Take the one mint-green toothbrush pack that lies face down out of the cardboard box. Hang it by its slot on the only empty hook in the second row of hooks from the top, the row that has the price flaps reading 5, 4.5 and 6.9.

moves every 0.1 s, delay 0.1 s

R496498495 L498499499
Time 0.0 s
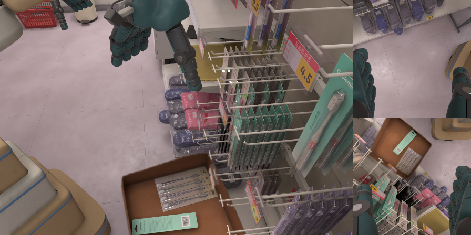C547 R490586373499600500422499562156t500404681i543593684m514593684r486593684l457593684e451521299 L383638542538592496481503402156t500597680i543407683m514407683r486407683l457407683e304609490

R496503495t500506500i500494500m500494500r500494500l500494500e500499500
R498510495501501500500t500511500i500489500m500489500r500489500l500489500e508522496 L499498500
R501523496503502501500t500511500i500489500m500489500r500489500l500489500 L499498500
R503538496504503503500t500510499i500489500m500489500r500489500l500489500
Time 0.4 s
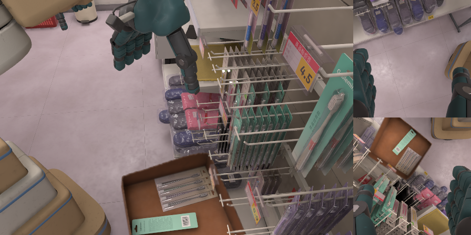C547 R491590374499600501422498563148t500411682i543585684m514585684r486585684l457585684e452524299 L383638542538592495481503402156t500597680i543407683m514407683r486407683l457407683e304610490

R503547496505504503500t500509499i500489500m500489500r500489500l500489500
R504549495506505503500t500510499i500489499m500489499r500489499l500489499
R504547494507505502500t500510499i500490499m500490499r500490499l500490499
R504547494508505501500t500510500i500489500m500489500r500489500l500489500
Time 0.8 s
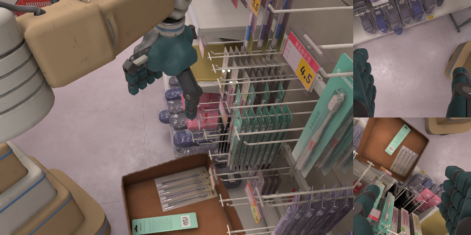C547 R494611373493599509427489568123t500422681i543571684m514571684r486571684l457571684e455535296 L383638542538592496481503402156t500597680i543407683m514407683r486407683l457407683e304610490

R504547493508505499500t500511500i500488500m500488500r500488500l500488500
R503547492509506498500t500511500i500488500m500488500r500488500l500488500
R501547490510506497500t500511500i500488500m500488500r500488500l500488500
R498547487510506496500t500511500i500490500m500490500r500490500l500490500
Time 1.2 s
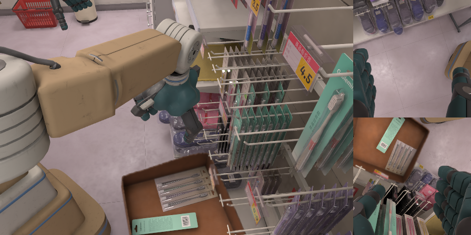C547 R496633371495597522433481572098t500433681i543558683m514558683r486558683l457558683e454543292 L383638542538592495481503402156t500597680i543407683m514407683r486407683l457407683e304610490

R495543484510507495500t500511500i500495500m500495500r500495500l500495500
R492539482510508494500t500500499i500499500m500499500r500499500l500499500
R492527483508506494500t500507500i500496500m500496500r500496500l500496500
R493513488505504496500t500502500i500498500m500498500r500498500l500498500
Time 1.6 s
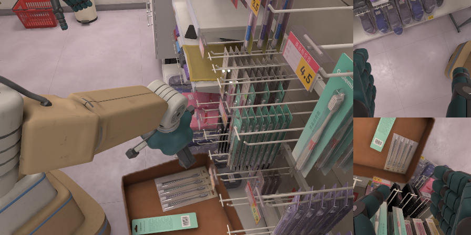C547 R495653365505593535440474575084t500441680i543551684m514551684r486551684l457551684e450545287 L383638542538592495481503402156t500597680i543407683m514407683r486407683l457407683e304609490

R495503493502502498500t500505500
R496499496t500502500i500499500m500499500r500499500l500499500
Rt500510499i500495499m500495499r500495499l500495499
Rt500502500i500500499m500500499r500500499l500500499
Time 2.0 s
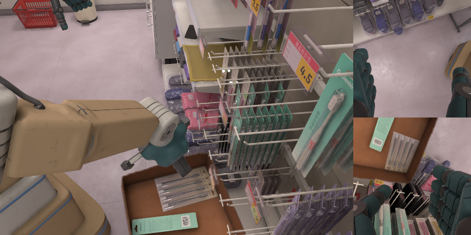C547 R494656363508592538441474576078t500445680i543549684m514549684r486549684l457549684e449542286 L383638542538592495481503402156t500597680i543407683m514407683r486407683l457407683e304609490

Rt500505500i500499500m500499500r500499500l500499500
Rt500499500i500502500m500502500r500502500l500502500
Ri500502501m500502501r500502501l500502501
R497495500501500500500t500499500
R495495504503500500500
R492495508506499500500
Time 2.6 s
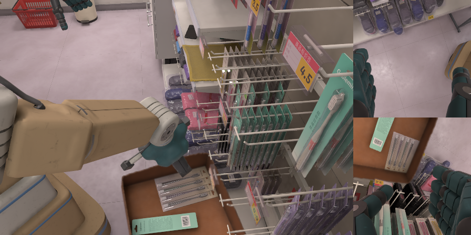C547 R494656363508592539441473576075t500448680i543549684m514549684r486549684l457549684e449542286 L383638542538592495481503402156t500597680i543407683m514407683r486407683l457407683e304609490

R490494513509498500500
R490492517511498499500
R490490521513499498500
R491488522515500497500
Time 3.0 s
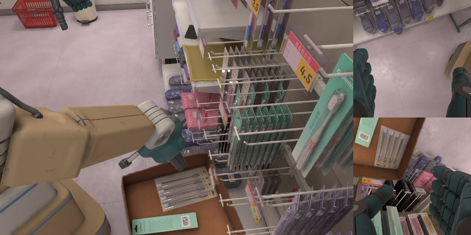C547 R492654370507587549439465571075t500448680i543549684m514549684r486549684l457549684e448545285 L383638542538592495481503402156t500597680i543407683m514407683r486407683l457407683e304609490

R494486521516502496500
R499485519516504494500
R503485515515506493500
R507486509514508492500
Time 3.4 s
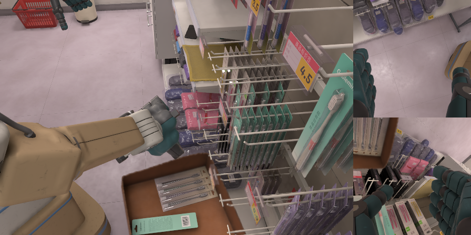C547 R490650380514573567439453564075t500448680i543549684m514549684r486549684l457549684e445549281 L383638542538592495481503402156t500597680i543407683m514407683r486407683l457407683e304609490

R511489501511511491500
R513493493507513491500
R514498485503515492500
R512505477498516493500
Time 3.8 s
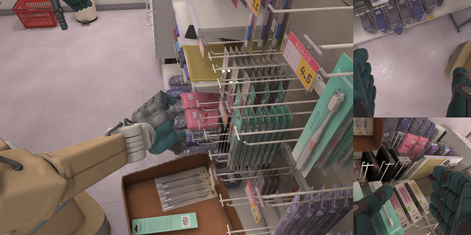C547 R496647382534559573443451566075t500448680i543549684m514549684r486549684l457549684e441556276 L383638542538592495481503402156t500597680i543407683m514407683r486407683l457407683e304609490

R507513470494516496500
R501519465490514498500
R494523462487513501500
R487526462486511504500
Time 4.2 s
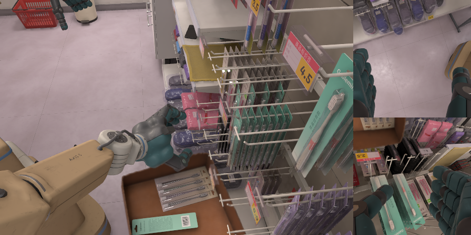C547 R500653370554561558457460581075t500448680i543549684m514549684r486549684l457549684e435563272 L383638542538592495481503402156t500597680i543407683m514407683r486407683l457407683e304609490

R480527464485508507500
R474527466485505509500
R470525470486503510500
R468522474487502511500
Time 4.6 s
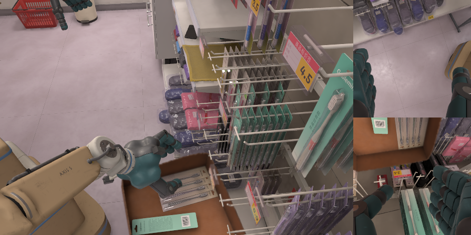C547 R493666354554576536471476593075t500448680i543549684m514549684r486549684l457549684e430568269 L383638542538592495481503402156t500597680i543407683m514407683r486407683l457407683e304609490

R469518479489501511500
R473513484491499510500
R477510488493499509500
R483505492495499506500
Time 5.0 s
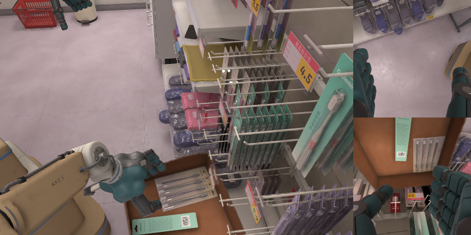C547 R480676344541588522475488596075t500448680i543549684m514549684r486549684l457549684e426571267 L383638542538592495481503402156t500597680i543407683m514407683r486407683l457407683e305609490

R490501496498499503500
R496499498499500502500
hold
R499498500500500500500
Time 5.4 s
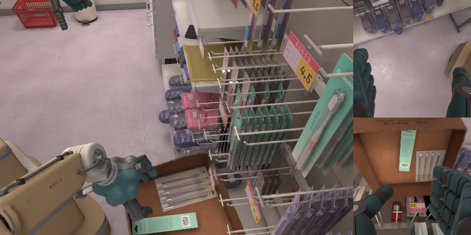C547 R475678342535592518474491596075t500448680i543549684m514549684r486549684l457549684e425571266 L383638542538592495481503402156t500597680i543407683m514407683r486407683l457407683e305609490

hold
R499498500
R501504500499501502500
R503513501498502505500
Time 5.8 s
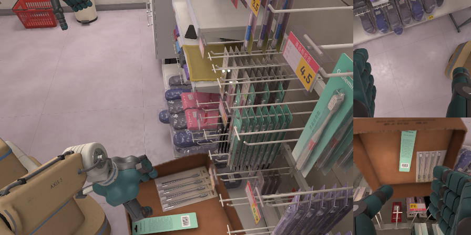C547 R475678342535592518474491596075t500448680i543549684m514549684r486549684l457549684e425572266 L383638542538592495481503402156t500597680i543407683m514407683r486407683l457407683e305609490

R503523502496503508500
R503531503495504510500
R503535504496504511500
R502536503496503511500
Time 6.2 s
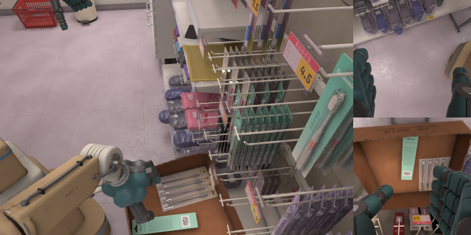C547 R476689343525596512479493598075t500448680i543549684m514549684r486549684l457549684e421590270 L383638542538592496481503402156t500597680i543407683m514407683r486407683l457407683e305609490

R501535502496503510500
R501535502496503509500
R501535501496503508500
R501535501496503507500
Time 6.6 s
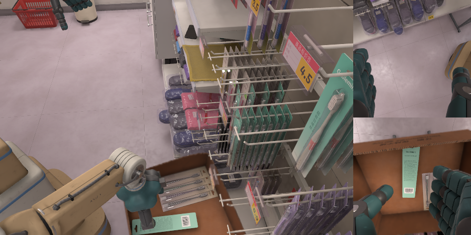C547 R477705344510599505484496599075t500448680i543549684m514549684r486549684l457549684e418611283 L383638542538592496481503402156t500597680i543407683m514407683r486407683l457407683e305609490

R501536500497503506500
R500534500498502504500
R499526500
R498515500
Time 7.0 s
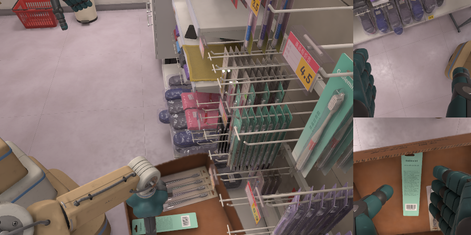C547 R478722345500600501488499599075t500448680i543549684m514549684r486549684l457549684e418622296 L383638542538592496481503402156t500597680i543407683m514407683r486407683l457407683e304609490

R499506499
hold
hold
hold
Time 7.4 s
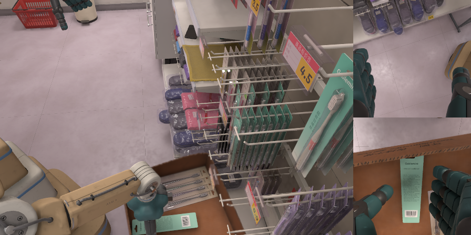C547 R478727345500600501488499599075t500448680i543549684m514549684r486549684l457549684e418625299 L383638542538592495481503402156t500597680i543407683m514407683r486407683l457407683e304609490

hold
hold
R499496499
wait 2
R499498500
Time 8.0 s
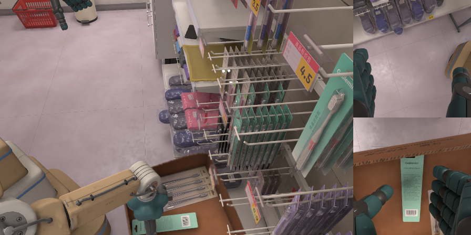C547 R478726344501600501488499599075t500448680i543549684m514549684r486549684l457549684e418624299 L383638542538592495481503402156t500597680i543407683m514407683r486407683l457407683e305609490

hold
Rt500501500i500499500m500499500r500499500l500499500
R500506500499500500500t500507500i500493500m500493500r500493500l500493500
R501516501t500512500i500488500m500488500r500488500l500488500
R502520502t500512500i500488500m500488500r500488500l500488500
R501519502500500500500t500512500i500487500m500487500r500487500l500487500
R501515501t500512500i500487500m500487500r500487500l500487500
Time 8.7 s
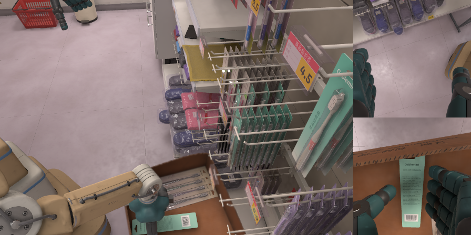C547 R478732345500600500488500599058t500456680i543540684m514540684r486540684l457540684e418627304 L383638542538592496481503402156t500597680i543407683m514407683r486407683l457407683e305609490

R500511501500500500500t500512500i500487500m500487500r500487500l500487500
R499506500t500511500i500494500m500494500r500494500l500494500
R499503500t500505500i500496500m500496500r500496500l500496500
R499502500t500505500
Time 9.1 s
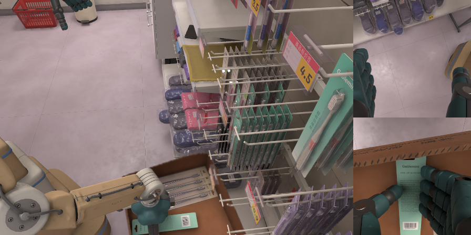C547 R479738345499600500488500599032t500468680i543526684m514526684r486526684l457526684e419629308 L383638542538592495481503402156t500597680i543407683m514407683r486407683l457407683e304609490

Rt500503499i500497499m500497499r500497499l500497499
Rt500507498i500496499m500496499r500496499l500496499
R498502499t500510497i500495499m500495499r500495499l500495499
R498502499
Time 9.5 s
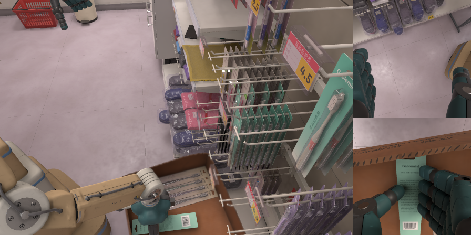C547 R479738345500600500488500599026t500472680i543523683m514523683r486523683l457523683e419629309 L383638542538592495481503402156t500597680i543407683m514407683r486407683l457407683e305609490

Ri500496499m500496499r500496499l500496499
Rt500508498
Rt500507498
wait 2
R500493499t500506498i500497499m500497499r500497499l500497499
R501485499t500505499
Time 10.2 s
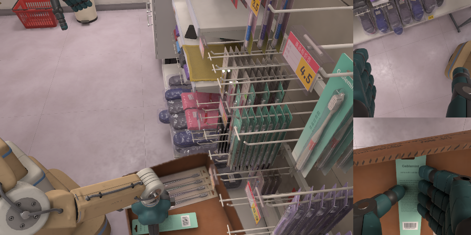C547 R479738345499600500488500599025t500472680i543523683m514523683r486523683l457523683e419629309 L383638542538592495481503402156t500597680i543407683m514407683r486407683l457407683e305609490

R504467500
R505451500i500498499m500498499r500498499l500498499
R505445500499498500500t500504499
R504448499497495499500
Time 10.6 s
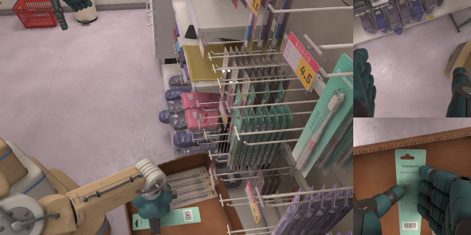C547 R481723345500600500488501599025t500472680i543523683m514523683r486523683l457523683e420625301 L383638542538592495481503402156t500597680i543407683m514407683r486407683l457407683e305609490

R504458497495490499500
R504471495492486498500
R504478494491483498500
R504480494491483498500
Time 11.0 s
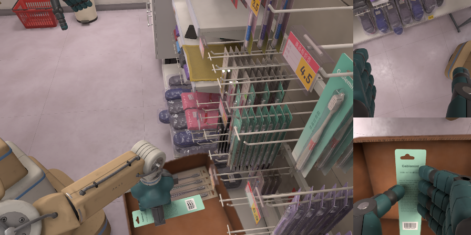C547 R483708344504600491472510595025t500472680i543523683m514523683r486523683l457523683e424617294 L383638542538592495481503402156t500597680i543407683m514407683r486407683l457407683e304609490

R505480493490484497500
R505481493490484496500
R505482494490484497500
R505481494490484497500
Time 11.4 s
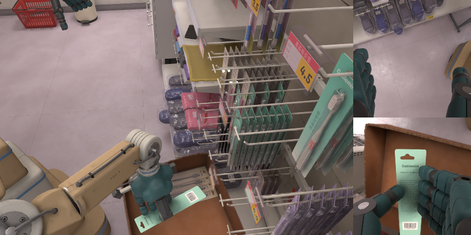C547 R486700341512597479450524583025t500472680i543523683m514523683r486523683l457523683e425616294 L383638542538592495481503402156t500597680i543407683m514407683r486407683l457407683e304609490

R506480494490484496500
R506480493489484496500
R506480493489484496500
R506479493489485496500
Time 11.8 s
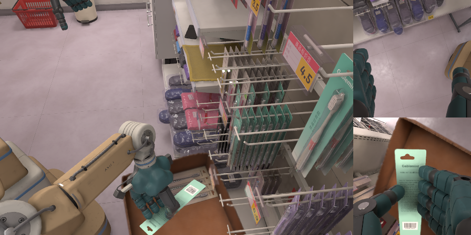C547 R489692338523592469433538563025t500472680i543523683m514523683r486523683l457523683e424617294 L383638542538592495481503402156t500597680i543407683m514407683r486407683l457407683e304609490

R506479492489485495500
R506479493489485495500
R505479492489485495500
R505478492490485496500
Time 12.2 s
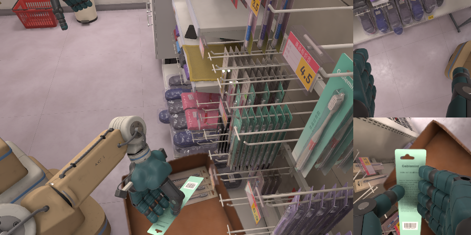C547 R493683335537584462424551539025t500472680i543523683m514523683r486523683l457523683e422617292 L383638542538592495481503402156t500597680i543407683m514407683r486407683l457407683e304609490

R506478492490484496500
R506479492489484495500
R505480491489485495500
R505479492489485496500
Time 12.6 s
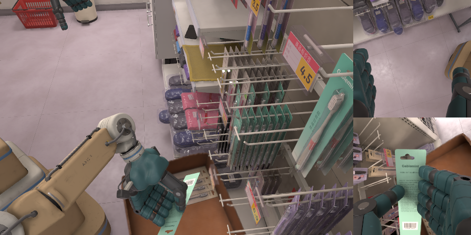C547 R496674331552576460421560511025t500472680i543523683m514523683r486523683l457523683e420614288 L383638542538592495481503402156t500597680i543407683m514407683r486407683l457407683e304609490

R506479492489485496500
R506480493489485496500
R506480493488485496500
R506480493488485496500
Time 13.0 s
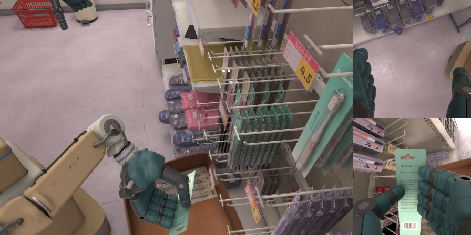C547 R499666328564566462425564483025t500472680i543523683m514523683r486523683l457523683e418610282 L383638542538592495481503402156t500597680i543407683m514407683r486407683l457407683e305609490

R505480494488485496500
R505481495488486496500
R505481495488486496500
R505481495488486496500
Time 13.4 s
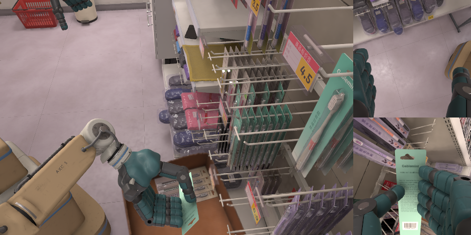C547 R502658326576556466435562456025t500472680i543523683m514523683r486523683l457523683e416604276 L383638542538592495481503402156t500597680i543407683m514407683r486407683l457407683e305609490

R506480496487486496500
R506480497487486496500
R505481497487487495500
R505481497487487495500
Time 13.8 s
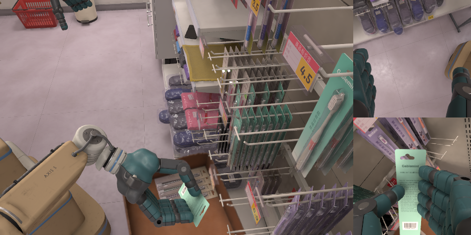C547 R505650324585545474451554432025t500472680i543523683m514523683r486523683l457523683e417595271 L383638542538592495481503402156t500597680i543407683m514407683r486407683l457407683e305609490

R505481498487487495500
R505482499486487495500
R504482499486487495500
R505482499487487495500
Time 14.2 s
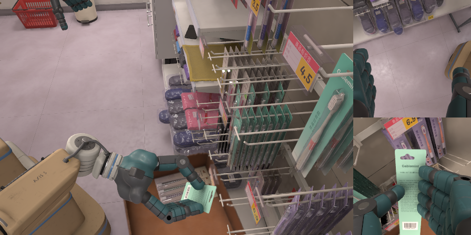C547 R508643324592535483469541414025t500472680i543523683m514523683r486523683l457523683e417585267 L383638542538592495481503402156t500597680i543407683m514407683r486407683l457407683e305609490

R505483499487487494500
R505484498487488494500
R504484498486488495500
R504484499486488495500
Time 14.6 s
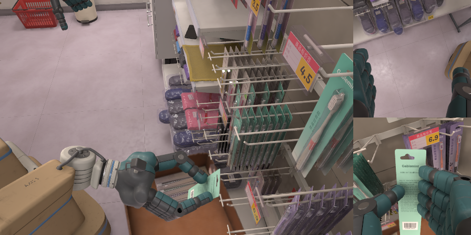C547 R511636324597525496490524403025t500472680i543523683m514523683r486523683l457523683e420573264 L383638542538592495481503402156t500597680i543407683m514407683r486407683l457407683e305609490

R505484499486488494500
R504486499487489494500
R502489500490492496500
R501492500494495497500
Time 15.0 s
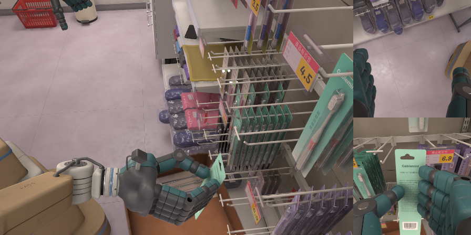C547 R513631324598518509508504400025t500472680i543523683m514523683r486523683l457523683e426560265 L383638542538592495481503402156t500597680i543407683m514407683r486407683l457407683e305609490

hold
hold
hold
R499497499500500500500
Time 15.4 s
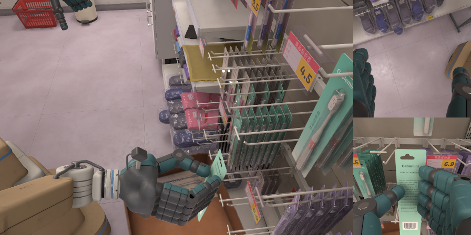C547 R514630324598517511511500401025t500472680i543523683m514523683r486523683l457523683e427557266 L383638542538592495481503402156t500597680i543407683m514407683r486407683l457407683e305609490

R498498501
R496501506
R494504512
R492508520500498501500
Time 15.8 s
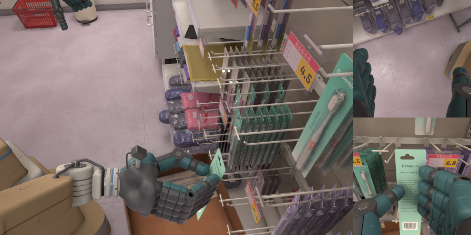C547 R513631326598517511511500401025t500472680i543523683m514523683r486523683l457523683e426559265 L383638542538592495481503402156t500597680i543407683m514407683r486407683l457407683e305609490

R493512526500496502500
R501513529499495504500
R510511527499494505500
R521508521499494505500
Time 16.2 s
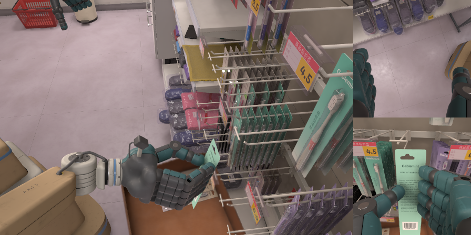C547 R513637337596521516516500401025t500472680i543523683m514523683r486523683l457523683e418577264 L383638542538592496481503402156t500597680i543407683m514407683r486407683l457407683e305609490

R527504512500495504500
R526500506
R521498503
R514497501
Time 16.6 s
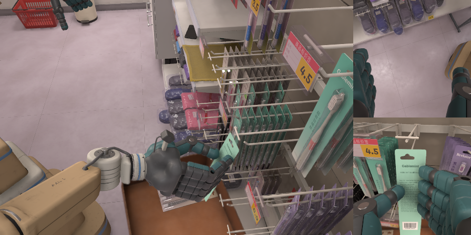C547 R524639343594525521522500402025t500472680i543523683m514523683r486523683l457523683e424579268 L384638542538592496481503402156t500597680i543407683m514407683r486407683l457407683e305609490

R507497500
R502497499
hold
R499498499
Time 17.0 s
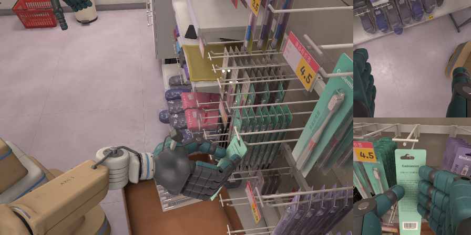C547 R528639343594525521522500402025t500472680i543523683m514523683r486523683l457523683e426580269 L383638542538592496481503402156t500597680i543407683m514407683r486407683l457407683e304609490

hold
hold
R503498501
R506500502
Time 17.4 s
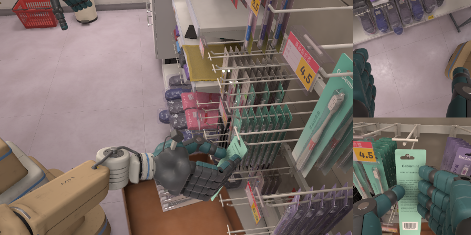C547 R528639343594526521522500402025t500472680i543523683m514523683r486523683l457523683e426580269 L383638542538592495481503402156t500597680i543407683m514407683r486407683l457407683e304609490

R507501501
R506502500
R505502500500500499500
R505503500500500498500
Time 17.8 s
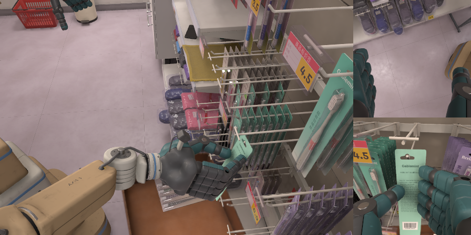C547 R532641344594525521522500402025t500472680i543523683m514523683r486523683l457523683e426583271 L383638542538592495481503402156t500597680i543407683m514407683r486407683l457407683e304609490

R505504501500500497500
R506504500500500497500
R507502501501500497500
R510501501502500495500
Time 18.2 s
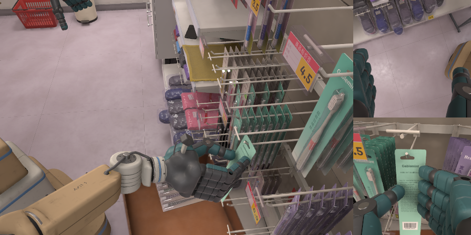C547 R535643344595521521522499402025t500472680i543523683m514523683r486523683l457523683e424591273 L383638542538592496481503402156t500597680i543407683m514407683r486407683l457407683e304609490

R513501502502500493500
R515502501502500493500
R515501501501500493500
R512501501501500494500
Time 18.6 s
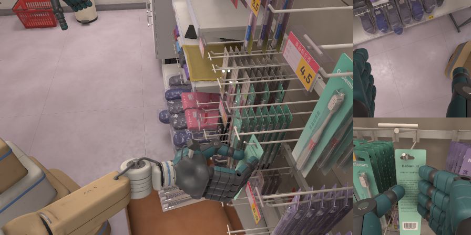C547 R542645345597512522522500402025t500472680i543523683m514523683r486523683l457523683e423600278 L383638542538592496481503402156t500597680i543407683m514407683r486407683l457407683e304609490

R507501502501500496500
R503500501
R501499500500500499500
hold
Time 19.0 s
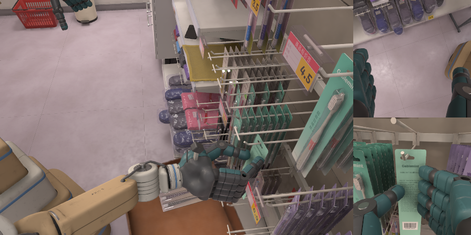C547 R545646346597506522522500402025t500472680i543523683m514523683r486523683l457523683e423606282 L383638542538592495481503402156t500597680i543407683m514407683r486407683l457407683e304609490

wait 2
Rt500502499i500499500m500499500r500499500l500499500
Rt500498500i500504500m500504500r500504500l500504500
Rt500493500i500510500m500510500r500510500l500510500
Rt500491500i500511500m500511500r500511500l500511500
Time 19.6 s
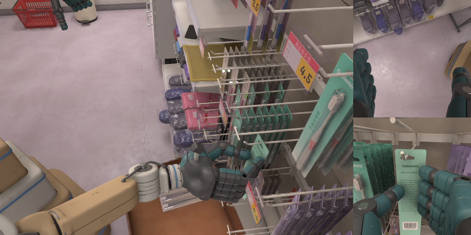C547 R545646346597506522522499402026t500472680i543523683m514523683r486523683l457523683e423606282 L383638542538592495481503402156t500597680i543407683m514407683r486407683l457407683e304609490

hold
R498498500t500495500
hold
hold
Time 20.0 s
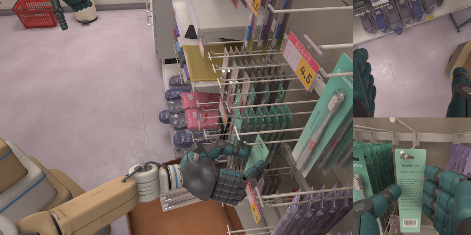C547 R545646346597506522522499402044t500464680i543534683m514534683r486534683l457534683e423606282 L383638542538592495481503402156t500597680i543407683m514407683r486407683l457407683e304609490

R496497499
R492497498
R485497496
R475496495
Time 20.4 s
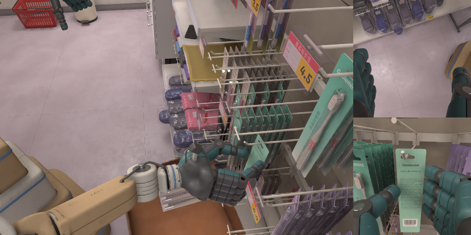C547 R544646345597506522522499402045t500463680i543534683m514534683r486534683l457534683e423606282 L383638542538592495481503402156t500597680i543407683m514407683r486407683l457407683e304609490

R466495494t500494500i500507500m500507500r500507500l500507500
R460495494501500499500t500488500i500512500m500512500r500512500l500512500
R457495495t500483500i500516500m500516500r500516500l500516500
R457495496t500481500i500517500m500517500r500517500l500517500
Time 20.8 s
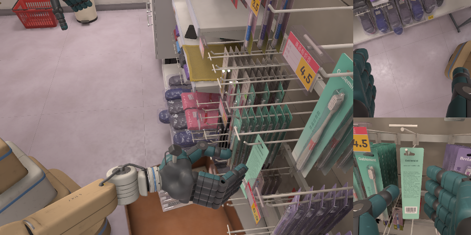C547 R531645343597506522522500402055t500459680i543540683m514540683r486540683l457540683e415603275 L383638542538592495481503402156t500597680i543407683m514407683r486407683l457407683e304609490

R464495498
R474496499t500491500
R486497500
R494498500
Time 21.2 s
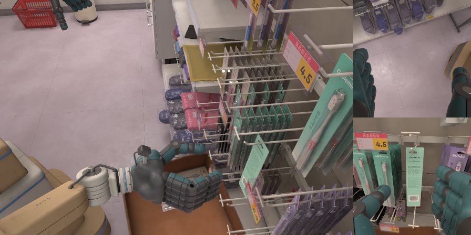C547 R515643342597506522522500402087t500443680i543556683m514556683r486556683l457556683e406601270 L383638542538592495481503402156t500597680i543407683m514407683r486407683l457407683e305609490

hold
R499498499500500500500
hold
hold
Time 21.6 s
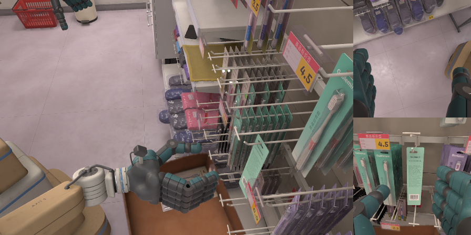C547 R514643342597506522522500402089t500441680i543556683m514556683r486556683l457556683e405601269 L383638542538592495481503402156t500597680i543407683m514407683r486407683l457407683e305609490

hold
hold
R498499501
hold
hold
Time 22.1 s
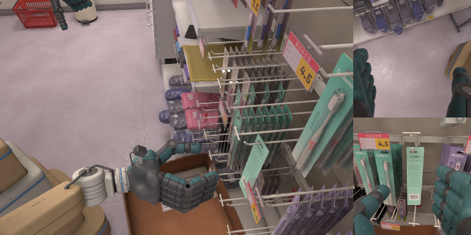C547 R514643342597506522522500402089t500441680i543556683m514556683r486556683l457556683e404601270 L383638542538592495481503402156t500597680i543407683m514407683r486407683l457407683e305609490

hold
hold
hold
hold
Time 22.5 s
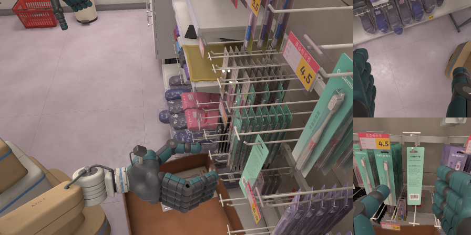C547 R514643342597506522522500402089t500441680i543556683m514556683r486556683l457556683e404602270 L383638542538592495481503402156t500597680i543407683m514407683r486407683l457407683e305609490

hold
hold
hold
hold
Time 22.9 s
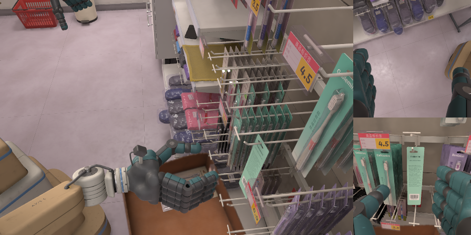C547 R514643342597506522522500402089t500441680i543556683m514556683r486556683l457556683e404602270 L383638542538592495481503402156t500597680i543407683m514407683r486407683l457407683e305609490

done
